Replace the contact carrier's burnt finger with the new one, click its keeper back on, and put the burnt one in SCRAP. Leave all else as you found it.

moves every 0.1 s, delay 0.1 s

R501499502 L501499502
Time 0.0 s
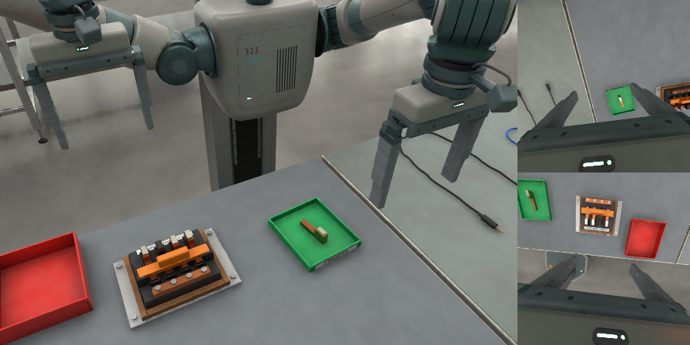C540 R436598393500600500409500458128e370545444 L560605367500600500409500458128e584552448

B500500496
B500500484
B500500469
B500500455
B500500443
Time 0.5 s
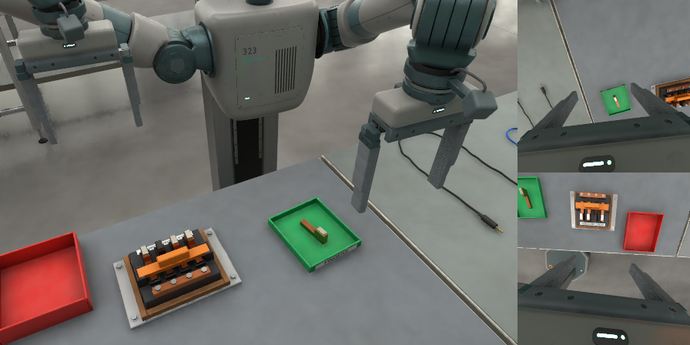C540 R429598397500600500407500464128e366545449 L550605363500600500407500464128e580552444

B500500434
B500500429
L501499502 B500500428
B500500430
B500500436
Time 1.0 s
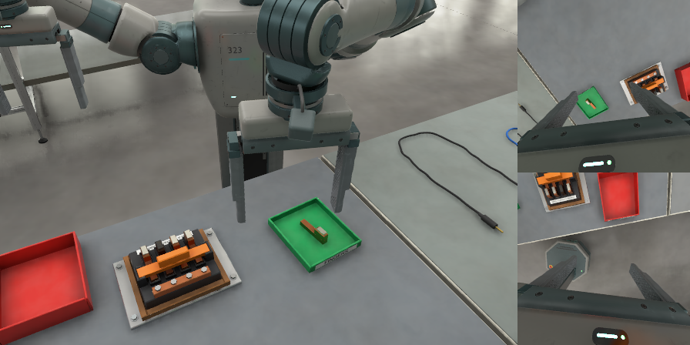C540 R398598418500600500401500488128e351545483 L507605355500600500401500488128e557552426

R501499501 B500500445
B500500457
B500500471
B500500487
hold
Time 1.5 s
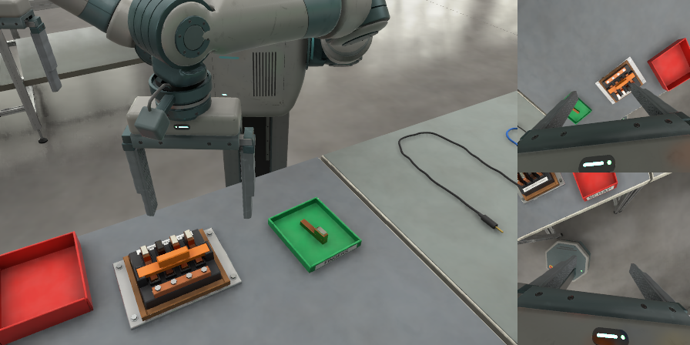C540 R381598435500600500400500505128e345545510 L478605355501600500400501505128e537552416

hold
R497499507499502499460 L501500502500500500460 B500500500
R491499516497505497460 L499500503500499500460
R484498527494510495460 L497502504500498500464
R480497534492513494460 L497503504
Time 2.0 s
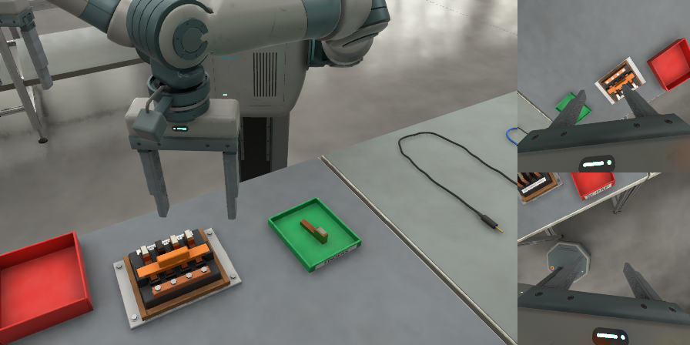C540 R379598438502600498400502508088e343548513 L478605355500600500400500504076e537552416

R479499535492515493460 L497505504500497500500
R481501532492515492460 L496507504500496500500
R486504524493515492469 L495509505500495500500
R491506515494513493500 L493511505500494500500
R497507507495510495500e489549488 L493510506500494500500
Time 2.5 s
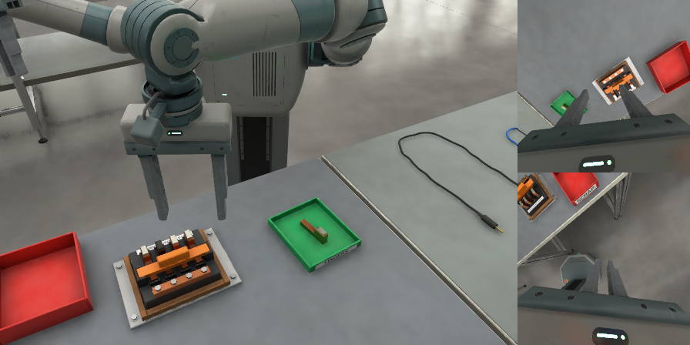C540 R371599451512598483406517528017e331577524 L476608357501600500400501499075e536553415

R501506501496506498500e493535486 L495508505
R503505499496503499500e496524487 L496506504499497501500
R504503497496501500500e497520487 L498504504499497501500
R504502496496500500500e498511494 L498503503
R504503496496500500500e499504503 L498503503500498500500
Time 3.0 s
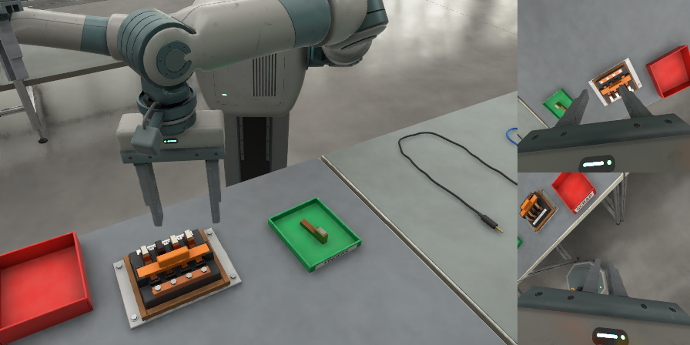C540 R371601450514596476409522534017e327594518 L473612358500600500400500492075e537553415

R504504496495500500500e500501511 L497504503500498500500
R507507490490498500500e503495528 L495507505500496500500
R512511481485494501500e505491540 L493510507500494500500
R519515469481492501500e505492539 L491513508500492500500
R525519460479490502500e504496525 L490514508500492500500
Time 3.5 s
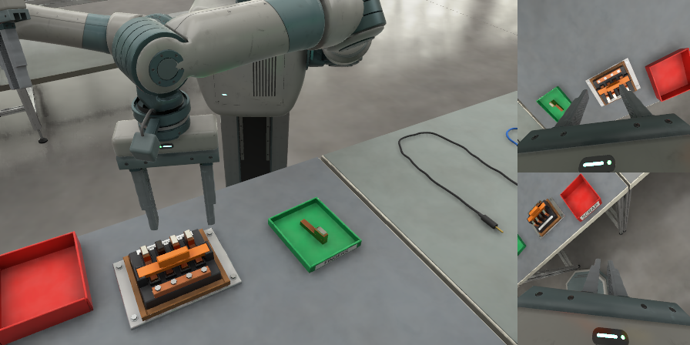C540 R373605445515592464407526527017e328594526 L471615359500600500401500486075e536554415

R531521451478490502500 L490515507500492500500
R534523447479490502500 L490515506500492500500
R536523445479491502500 L491514507500492501500
R537523445479491502500 L491512507500492501500
R538523445479491502500 L492512507500492501500
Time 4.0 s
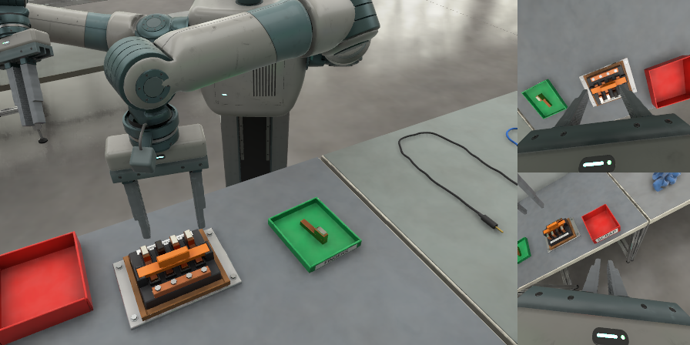C540 R386615423519578440404528506017e328594528 L466622362500600500403500474075e533555414

R538523446479490502500 L492511506500492500500
R538522448478490502500 L493510505500492500500
R538521450478490502500 L494509505500493500500
R538518455478490502500 L495508505500493500500
R537515460478490502500 L496508505500493501500
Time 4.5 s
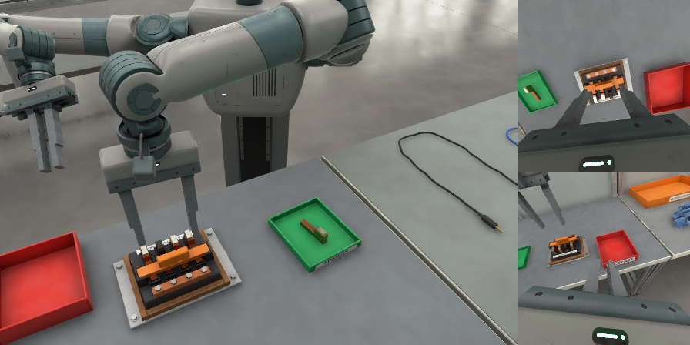C540 R402625400526557422404523484017e327600515 L462627364500600500407500463075e532557414

R537514465480490502500 L495508505500494501500
R539514469483490503500 L495509505500496500500
R544516470492492506500 L495509505499498500500
R550519471503493509500e519539421 L495510505
R556519477512493512500 L496510504
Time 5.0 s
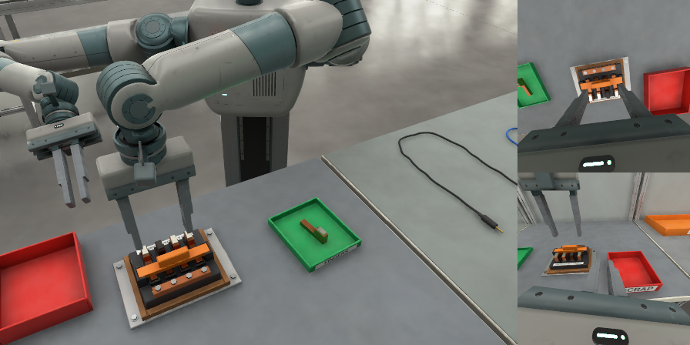C540 R418632385536540416407513467017e328612498 L460631366500600500410500457075e530558414

R559515485516493514500 L497509503
R555511494517493515500 L498508503
R547508500516493515500 L498507503
R538506502513495512500 L499506503
R532507501509496508500 L500504502
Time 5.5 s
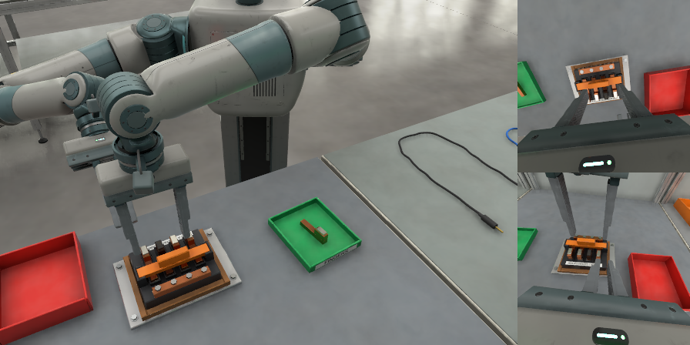C540 R441639379533565431409502459017e343620459 L458635366500600500410500457075e530559413

R523507498505498504500 L501502502
R515508496 L501501501
R507505496
hold
hold
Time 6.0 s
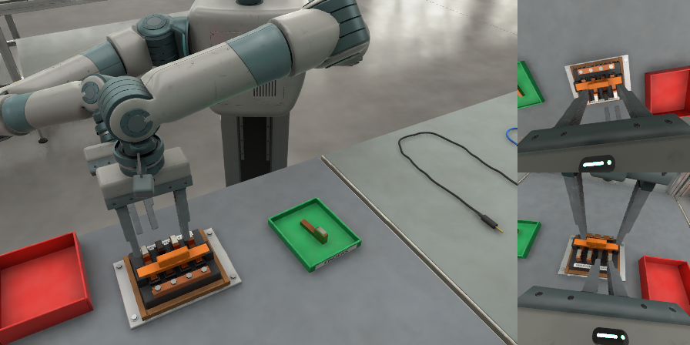C540 R448642378531571436410500456017e352620447 L458637367500600500410500457075e530560413

L501499502
hold
hold
hold
hold
R502498502 L502498502
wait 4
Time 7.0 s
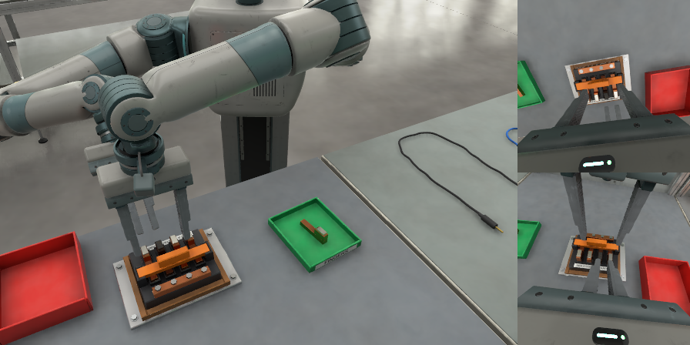C540 R449642378531571436410500456017e352620446 L458637367500600500410500457075e530560413

R509499498500499501500 L509501499500498500500e502501499
R516500495500498501500 L516504498501497500500e508501498
R517503492 L516508498
R513505492 L510513499
R507508491 L503517501
R505509492 L500518501
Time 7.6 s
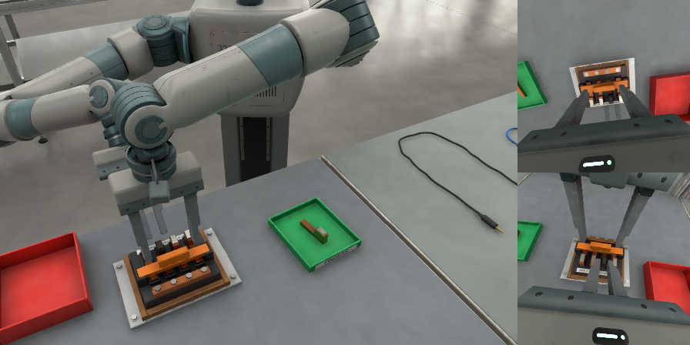C540 R453643376531571437411499455017e356621442 L462639366500600501411500454075e533560413

R505509492 L500516501
R505507494 L502512501
R504504496 L502507502
hold
hold
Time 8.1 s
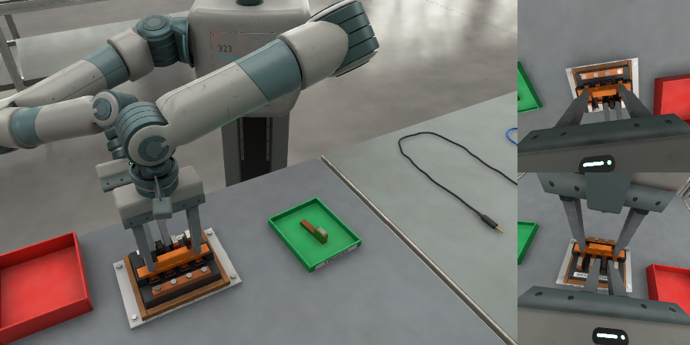C540 R455647372531571437411500455017e358624441 L462646366500600501411500455075e533563411

R501499501500499500483 L501499501499500500460
L501499501499500500460
L501499501500500500460
L502499501500500500490
R501500501 L502499501500500500490
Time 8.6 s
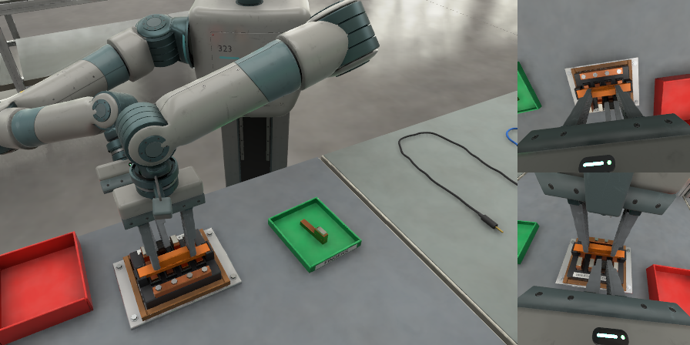C540 R455647372532571437411500454011e357624441 L462646366500600500411500455055e533563411

R501504501 L502498501500500500490
R501508500 L502497501
R501509500 L502494501
L501490501
L501485501
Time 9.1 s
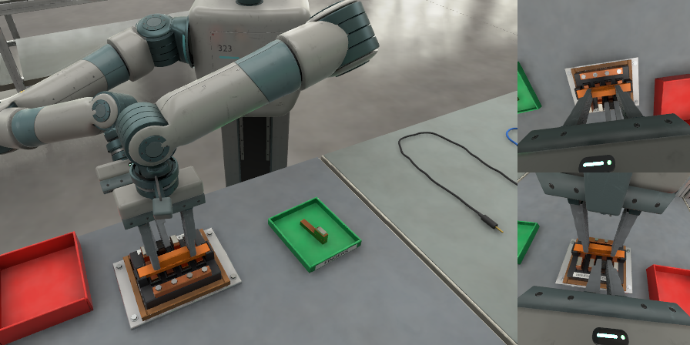C540 R455647372533570437411500454011e357624441 L462646366500600500411500455055e533563411

L501485500
L501485500
L501485500
L501488500
hold
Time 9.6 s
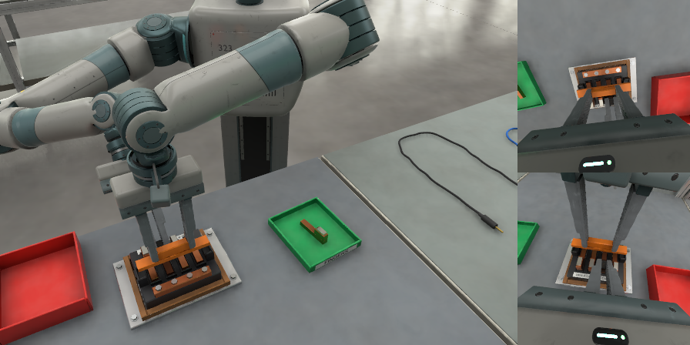C540 R455647372533570437411500454011e357625441 L462640366500600500411500454055e533560412

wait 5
L501500500
hold
hold
R501502500 L501493500
R501494501 L503486501
R501482501 L510479506
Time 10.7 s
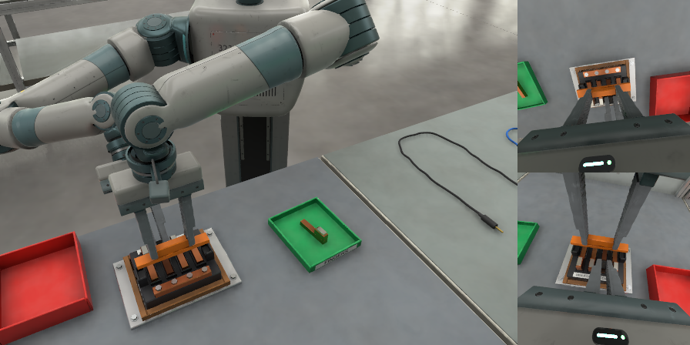C540 R455647372533570437411500454011e357625441 L462638366500600500411500455055e533560412

R500471502 L520477511e520481506
R495467501 L534480519500498500500e535476507
R487472500 L544486524500497500500e545476507
R470481497 L549494527e552480507
R454489494 L551498527501497500500e553483509
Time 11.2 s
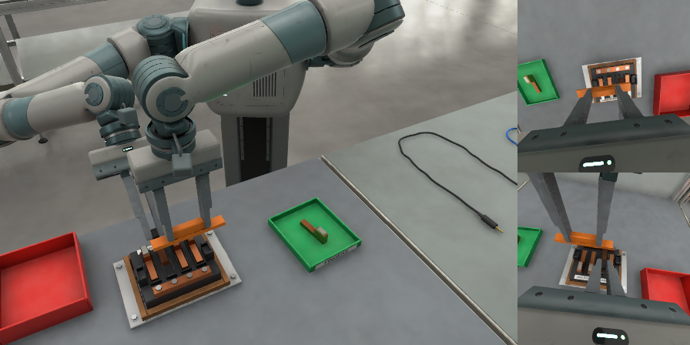C540 R453638372532571438411500454011e357618440 L472631371500600499412500453055e544551415

R442495493 L551499528
R438498492 L551499528501497500500
R437499492499501500500 L552499528
R438500492 L553499527501497500500e550491515
R440503492 L550499526e545492517
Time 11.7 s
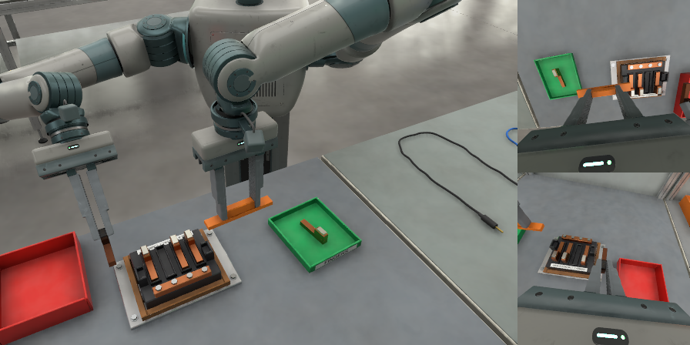C540 R430635368532571438411500454011e343616457 L493630382500600500414499450055e568544421

R444507493e482496535 L545499524500498500500
R454513495 L537499521500498499500
R467516496 L530499517
R481517498 L522499512
R491514499 L515500507
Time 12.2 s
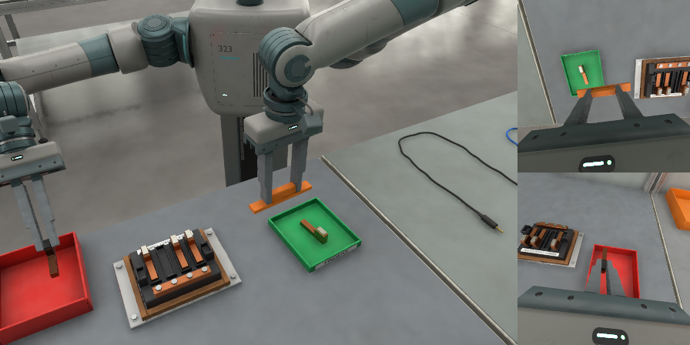C540 R407639365532571437411500454011e336615472 L511630392500600500415500447055e586540428

R498508501 L508500504
hold
L502499502
R501498501
hold
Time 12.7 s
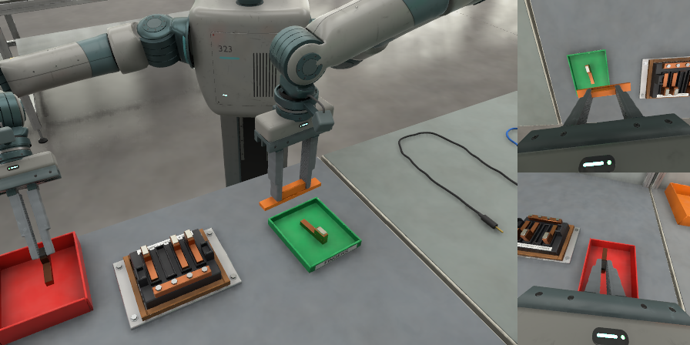C540 R405644365532571437411500455011e335616474 L515630394500600500415500447055e589540430

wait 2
R501507501
R501516501
R501524501
R501525501
R501522501
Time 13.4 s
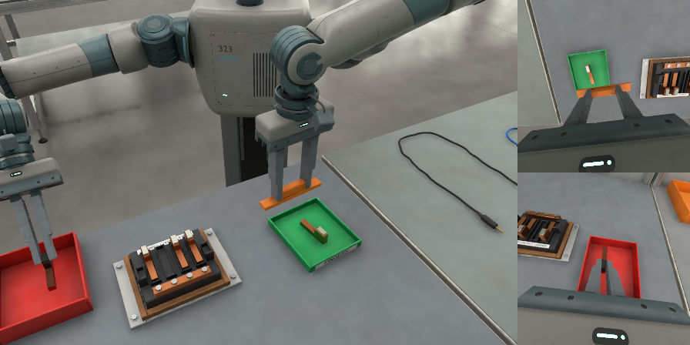C540 R405648365532571437411500455011e335618475 L515630394500600500415500447055e589540430

R501516501500500500515
R501509501
hold
hold
R501498501
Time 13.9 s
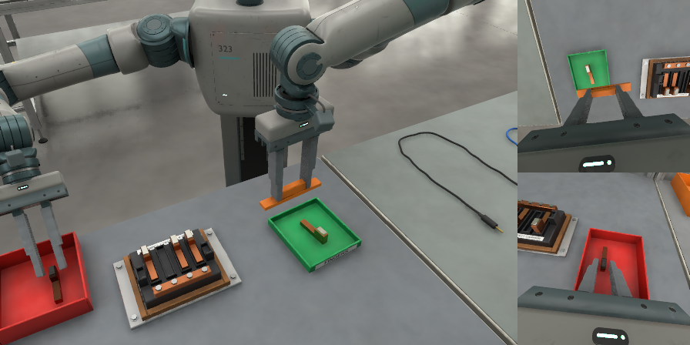C540 R405655365532571437411500455026e335620476 L515630394500600500415500447055e589540430

R501490501 L504499504500499500500
R501480501 L510499507
R503464501 L519499513500498501500
R507452502 L528499519500497501500
R519452504 L535499524500496500500e533499519
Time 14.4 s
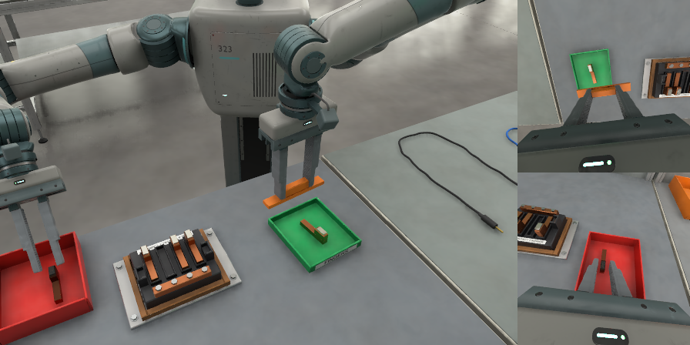C540 R405650365532571437411500455026e335618475 L518630395500600500416500446055e592540431

R533461506 L539499527500496500500e535499522
R548476508 L540499528500496500500e536500525
R559487509 L541499528501496500500e538503526
R566495510 L541499528501496500500
R568498511501499501500 L541499529501496500500e542515525
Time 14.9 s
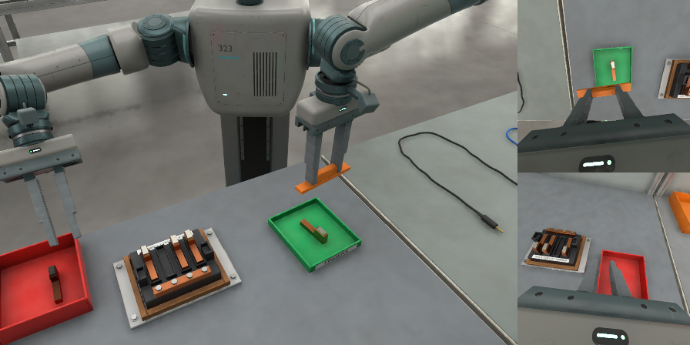C540 R419635367532571437411500455026e339615464 L534630406499600500419499441055e609540442

R568500512505498503500 L541500529500497499500e544523523
R567501513509498505500 L541499529500497499500e543524526
R567502514512497507500e553485437 L541500528500496499500e540522529
R567502515514497508500e558481439 L539499527501496500500e539525528
R566501515514497508500 L535499525501496500500e536530524
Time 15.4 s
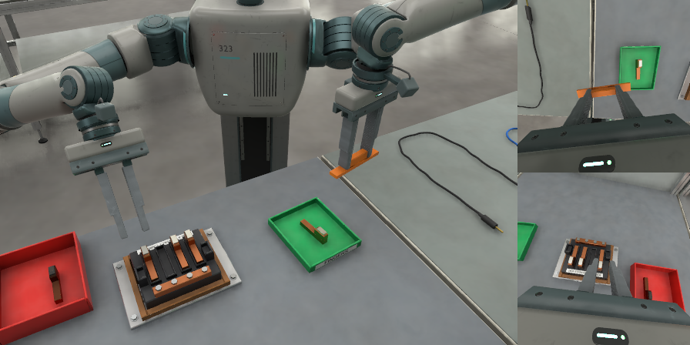C540 R448636372529578444412499453026e356614440 L551630418500600500422499437055e628548454

R566502515514497508500 L531499522
R565502515514497508500 L525500518500498499500
R565502516514496508500 L520499514500498499500
R564500516514496508500 L513499511
R564501516514497508500 L509498508
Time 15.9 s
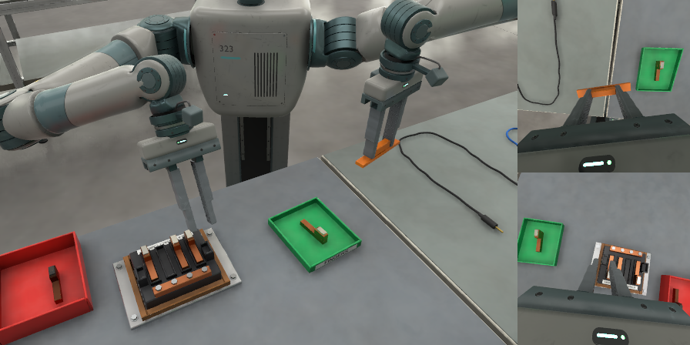C540 R477637378521591463414499448026e385605418 L565630427500600500425500434055e641559465

R564501515514497508500e574470477
R564501515513497509500e577470482
R563501515514496509500e578467488
R562503516514496509500e581472493
R558508514513497509500e577483498
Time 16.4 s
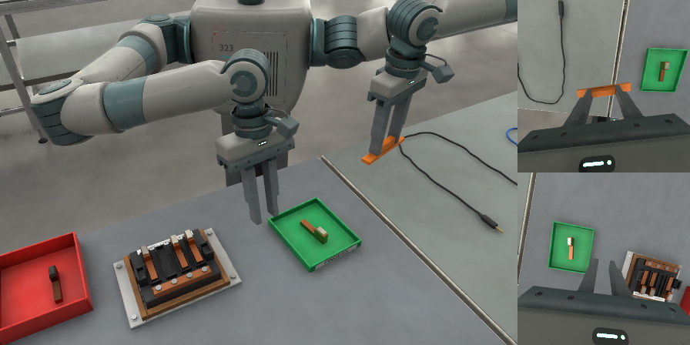C540 R506638384509598485417499444026e419593408 L567630429500600500426500433055e643560467

R551514513511498507500e568495501
R538522510507498504500e549508501
R525527506e530516500
R513524503
R505518502 L498499501
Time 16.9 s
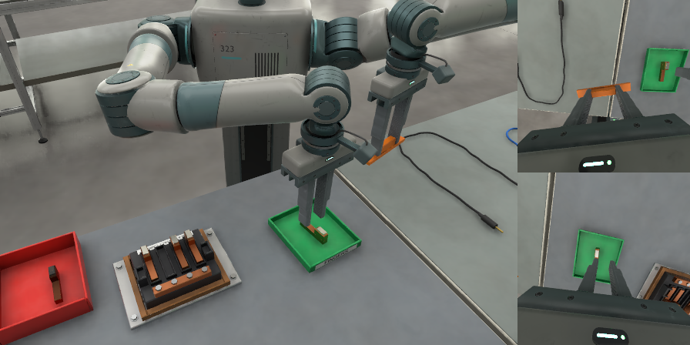C540 R526645389499600500419500441026e445591407 L567630429500600500426500433055e642560467

R500509501
hold
R499500501
hold
hold
hold
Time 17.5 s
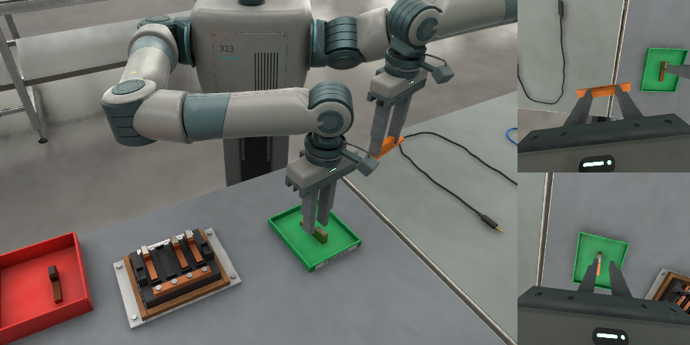C540 R528650389500600500419500441026e446594407 L567630429500600500426500433055e643560467

hold
R498499501 L498498502
R497499501 L497498502
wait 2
L499499501
hold
R501499501
R506501502500499500500
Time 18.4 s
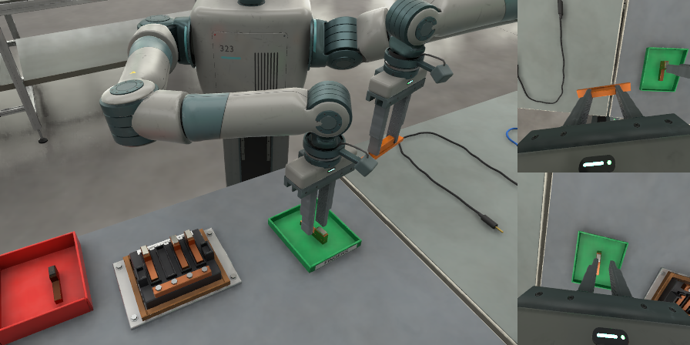C540 R527650389500600500419500441026e445594407 L567630429500600500426500433055e642560466

R511505503500498500500
R511511503500497500500
R508516502
R503517501
R500514501
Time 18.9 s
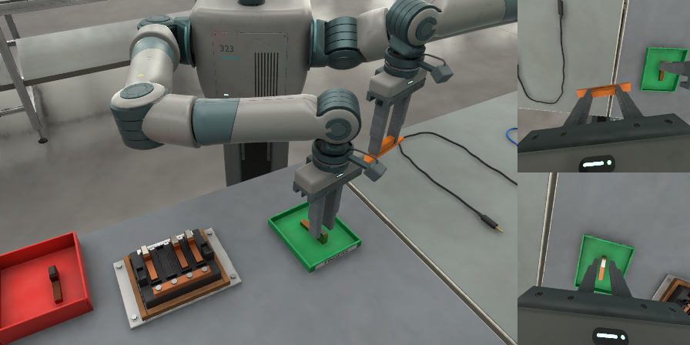C540 R531654389500600500421500439026e449596407 L567630429500600500426500433055e642560466

R499509501
R499503501500500500473
hold
hold
hold
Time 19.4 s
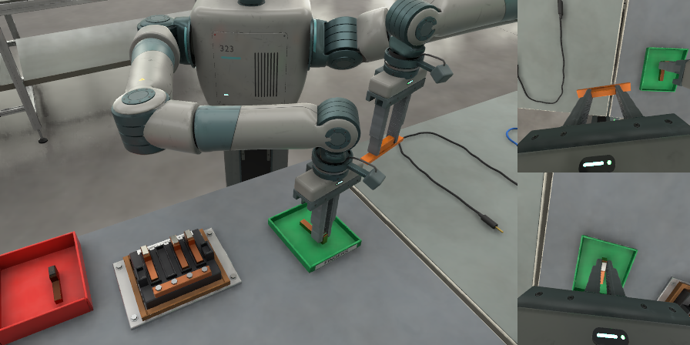C540 R531658389500600500421500438011e449599407 L567630429500600500426500433055e642560466

R499497501
R500490501
R499479501
R495464501
R489453500500502500500
R480456497500514500500
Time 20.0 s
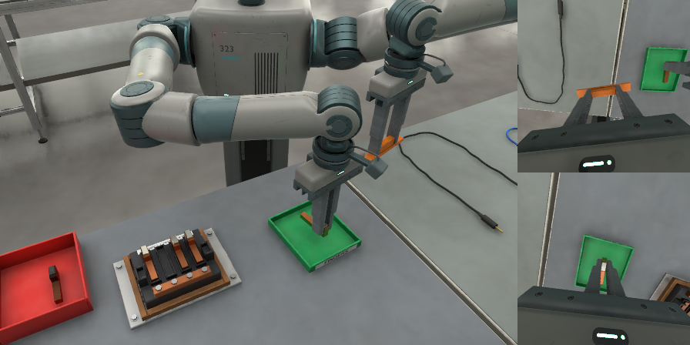C540 R531650389500600500421500439011e449595407 L567630429500600500426500433055e642560466

R474466496500528500500e480470502
R468480495500542500500e472473502
R465487494500551500500e468478502
R460493493500556500500
R456496492500558500500
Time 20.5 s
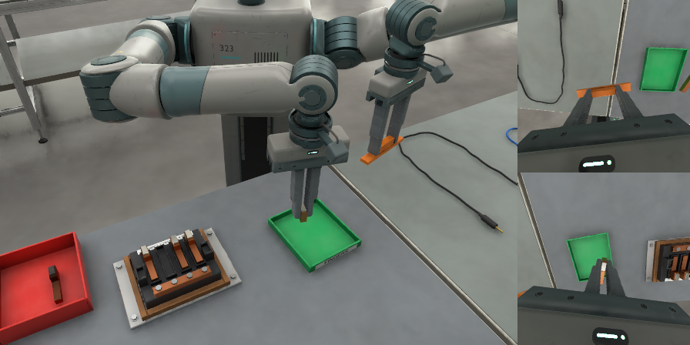C540 R519638387500600500401500486011e439583408 L567630429500600500426500433055e642560466

R453497491500559500500
R452497491500559500500 L498499500
R452497491500559500500 L493499497
R452498492500559500500 L486499492500501500500
R452498492500559500500 L473498484500502500500
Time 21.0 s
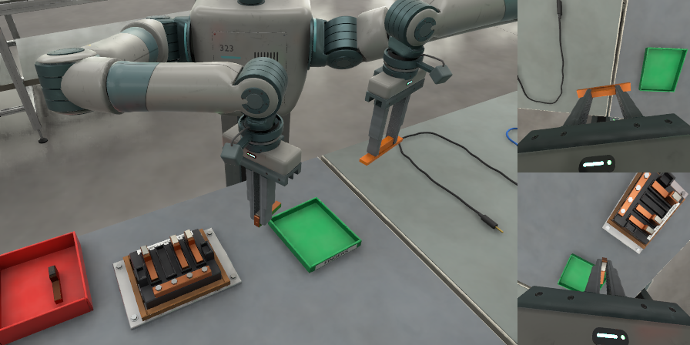C540 R499638382500600500426500568011e421580410 L566630428500600500426500433055e642560466

R452498491500558500500e463492510 L462498476500504500500e466477465
R452497491500558500500e464491512 L454499470499504500500e457475458
R452497491500558500500e465492513 L450499467499505500500e453478456
R452497492500559500500e466494513 L449499467499505501500e452483457
R453498492500559500500e467494514 L448499466499505501500e451487459
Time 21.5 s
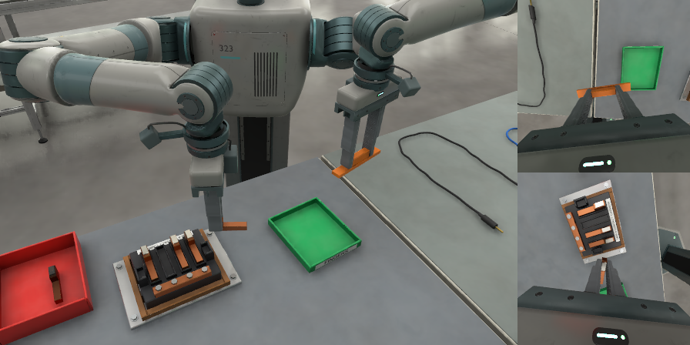C540 R478637378500600500505500600011e404577414 L548630416501600501422501437055e627550451

R454498492500558500500 L449499466499505501500e450490461
R456499492500557500500 L449499467499505501500e450493463
R463499493500553500500 L451498468499505501500
R470503495500546500500 L454498471499504501500
R478510497500530501500 L462499475499503500500
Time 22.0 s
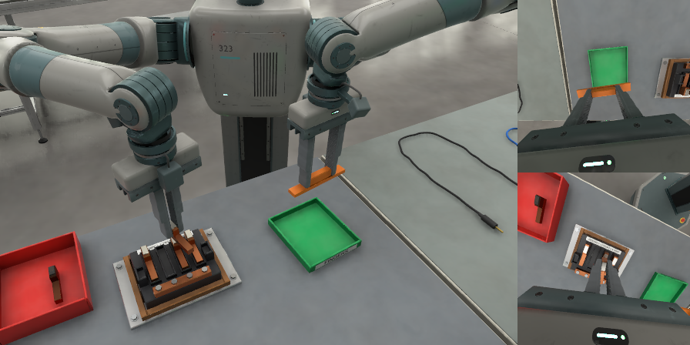C540 R460637374500600500578500562011e390574421 L527630401500600500418500443055e606545435

R483517498 L469499480499503500500
R490518499 L479499486
R495515500499501500500 L486499491
R499508501 L493499496500501501500
hold
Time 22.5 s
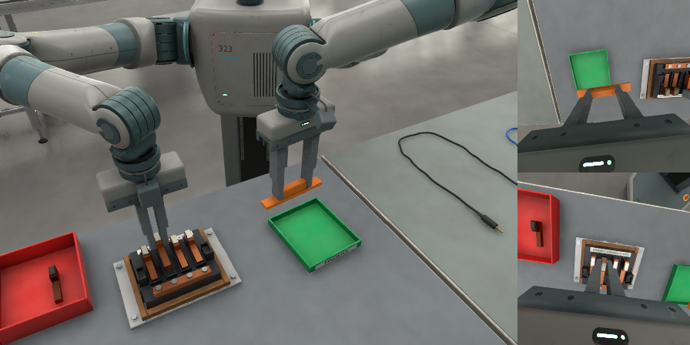C540 R454644373500600500589500546011e385577422 L515630394500600500416500446055e593546427

R501500502
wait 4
R501498501
L501499502
hold
R501499501 L501499501
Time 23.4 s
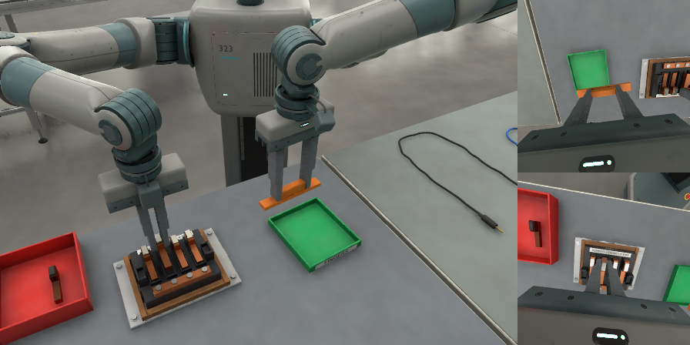C540 R454645373500600500589500546011e385577422 L515630394499600500415500447055e593546426

hold
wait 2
R500502501
R500506502
R500509502
R500510501
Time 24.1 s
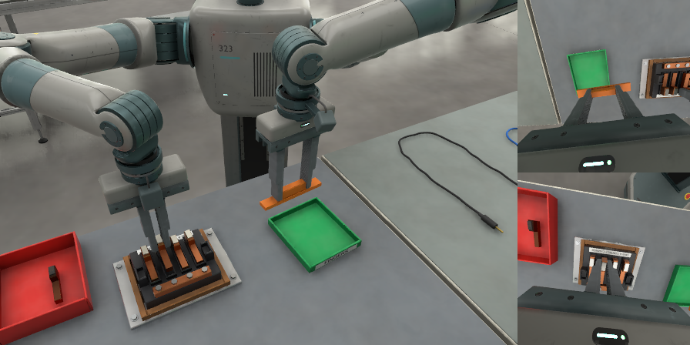C540 R455646373500600500589500546011e385578422 L515630394499600500415500447055e593546426

R500508500
R500507501
hold
R500502502
hold
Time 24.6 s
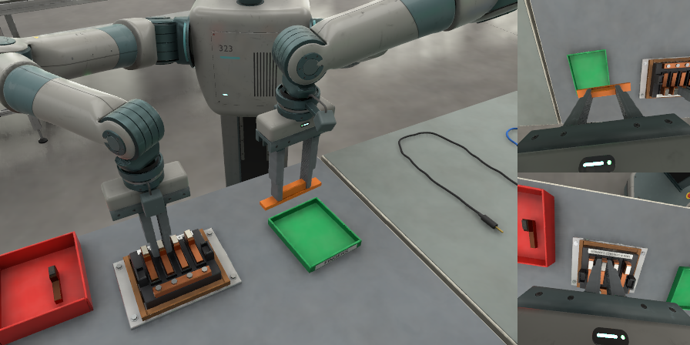C540 R455649373500600500589501546011e385580421 L515630394499600500415500447055e593546426

L500499501
hold
R500502501501500500510
R500502501501500500504
R500500501 L499499500e496498500
R500491501 L494499498
R499482501 L485500494
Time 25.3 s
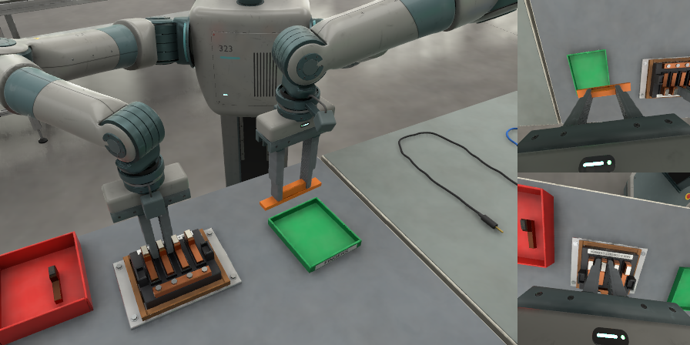C540 R455650373500600501589500546015e385580421 L515630394499600500415500447055e593546426

R497472500 L472502486500501499500
R491468498 L459504480499502500500
R475471493 L450506475499503500500
R459477487 L446506473e444511478
R446484483 L445506472499503500500e441513480
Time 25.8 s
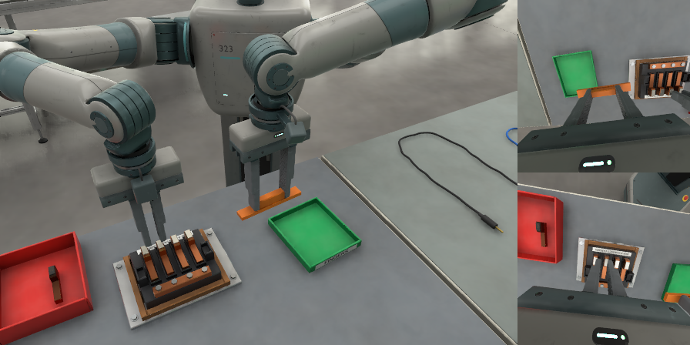C540 R452640372500600500589500546015e384576423 L503632387500600500414500448055e579548420

R440489482 L444506473e440515483
R438492481 L445506473499503501500e440519484
R438493480499500500534 L446506473e440522486
R440493481 L449506474499503501500e441523489
R442494482 L453508476499503500500
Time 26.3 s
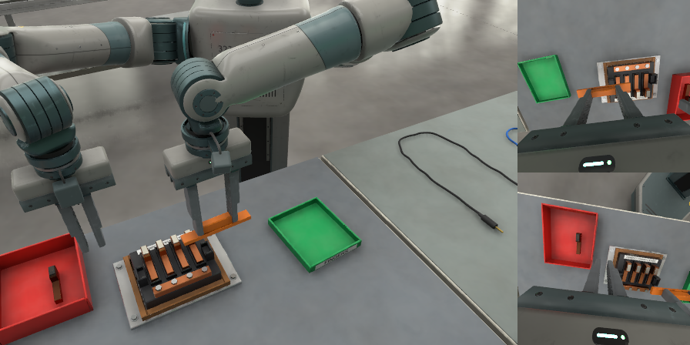C540 R426635364500600500589499546017e373577430 L478635375500600501413501452055e554554413

R450494484 L462511481
R459495487 L472512486
R472496491 L485512492
R483497495 L495511496
R492498498
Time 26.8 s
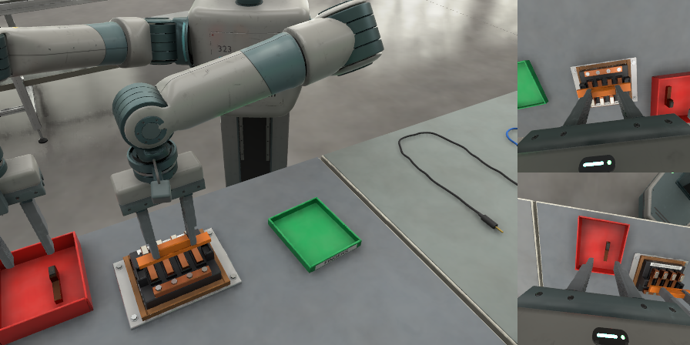C540 R405633357501600500589499546049e368578433 L462640366501600500411501454055e535563411

hold
hold
L501499502
hold
hold
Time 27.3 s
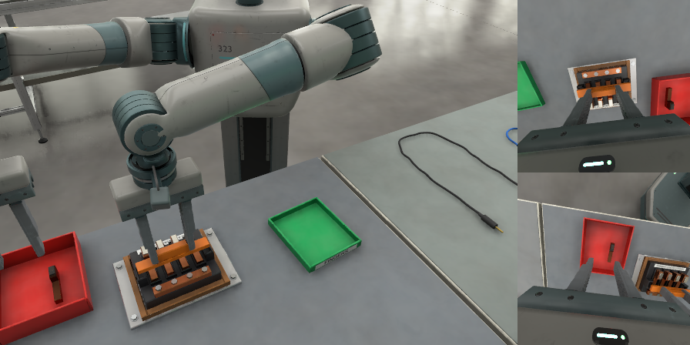C540 R403633356500600500589500546049e368578433 L462642366500600500411500454055e535564410

L501499501
R502498501
L502499501
R502498501
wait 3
L501502501
L501506501
L501509502
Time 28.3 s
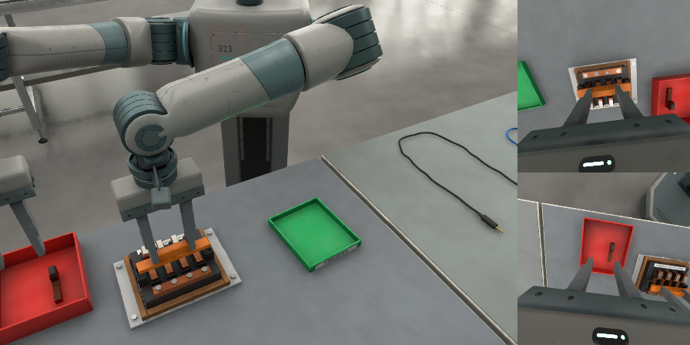C540 R403633356500600500589500546049e368578433 L462642366500600500411500454055e535564410

L501510501
L501511501
L502512501
L502512501
L502513501
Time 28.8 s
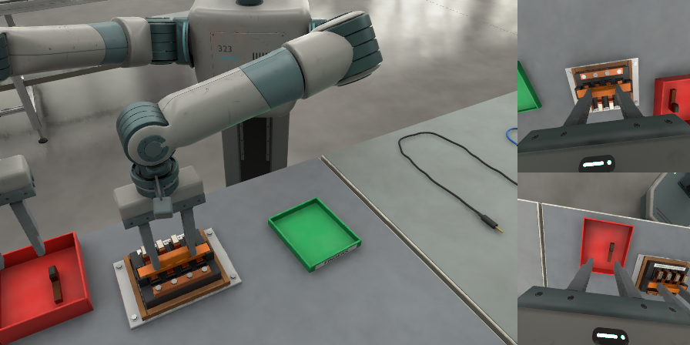C540 R403633356500600500589500546049e368578433 L462646366500600500411500454055e535566409

L502514501500500500500
L502513501
L502505501
L502498501
L502496501
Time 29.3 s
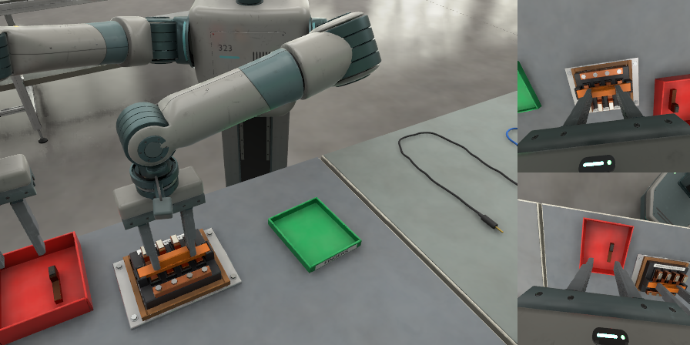C540 R403633356500600500589500546049e369578433 L462646366500600500411500454055e535567409

hold
hold
hold
hold
L502496501500500500519
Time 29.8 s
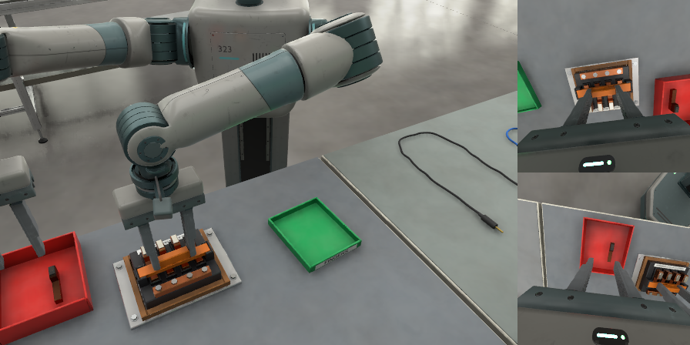C540 R403633356500600500589500546049e368578433 L462646366500600500411500454055e535566409

hold
hold
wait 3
L502497501
hold
L501498501
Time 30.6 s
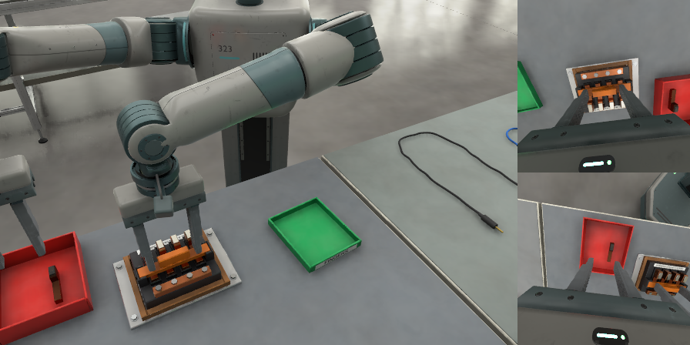C540 R403632356500600500589500546049e368578433 L462645366500600500411500454074e535566409

L501491501
L501480502e496492504
L502464504e497483508
L505452508
L512452517
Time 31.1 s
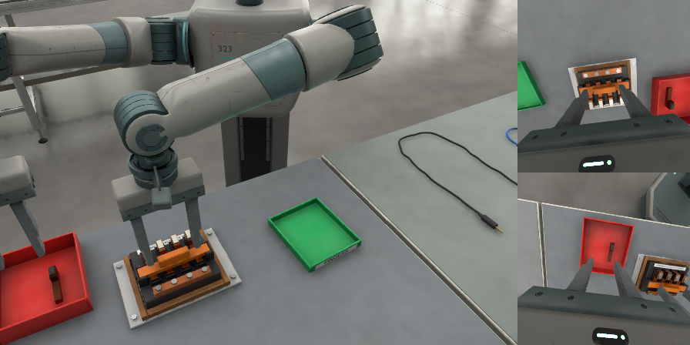C540 R403633356500600500589500546049e368578433 L462640366500600500411500454074e535563411

L519461525
L523473531
L522482530
L517488524
L512493517
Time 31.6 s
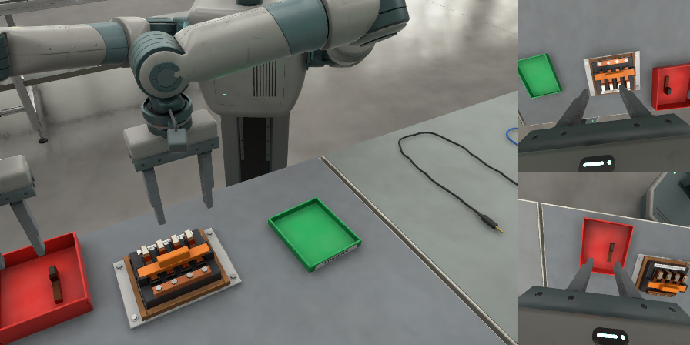C540 R403633356500600500589500546049e368578433 L469624376500600500411500454074e545551415

L507496510
hold
hold
hold
hold
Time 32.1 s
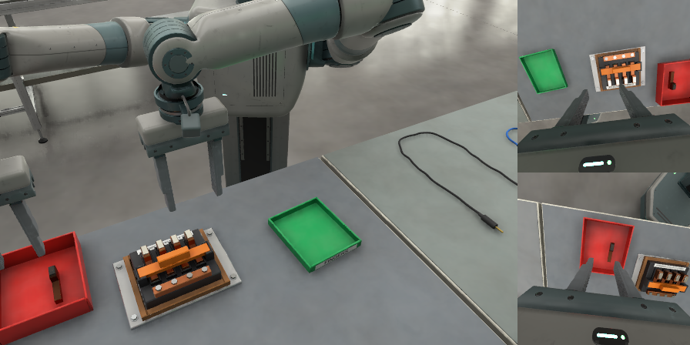C540 R403633356500600500589500546049e368578433 L472623380500600500411500454074e549548416

hold
hold
hold
hold
hold
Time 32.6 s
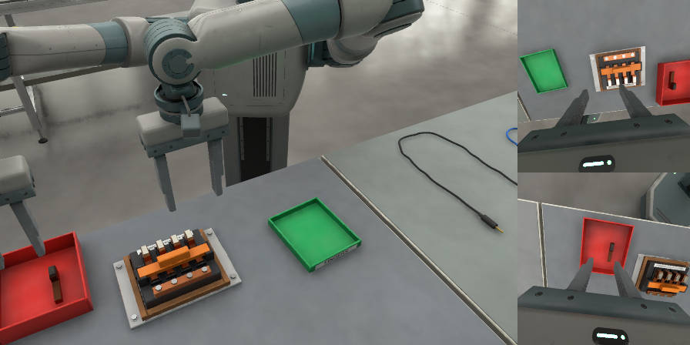C540 R403633356500600500589500546049e368578433 L472623380500600500411500454074e549549416

hold
hold
hold
hold
hold
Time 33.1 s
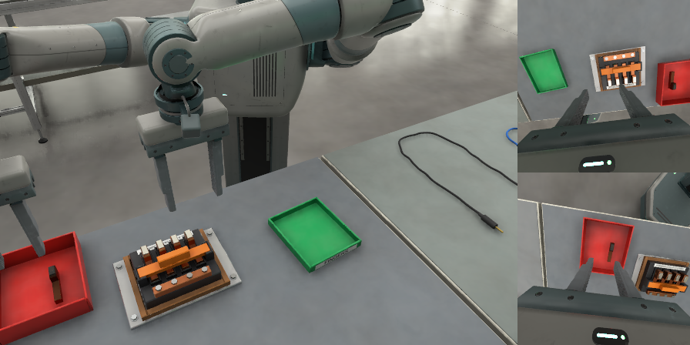C540 R403633356500600500589500546049e368578433 L472623380500600500411500454074e549549416

done
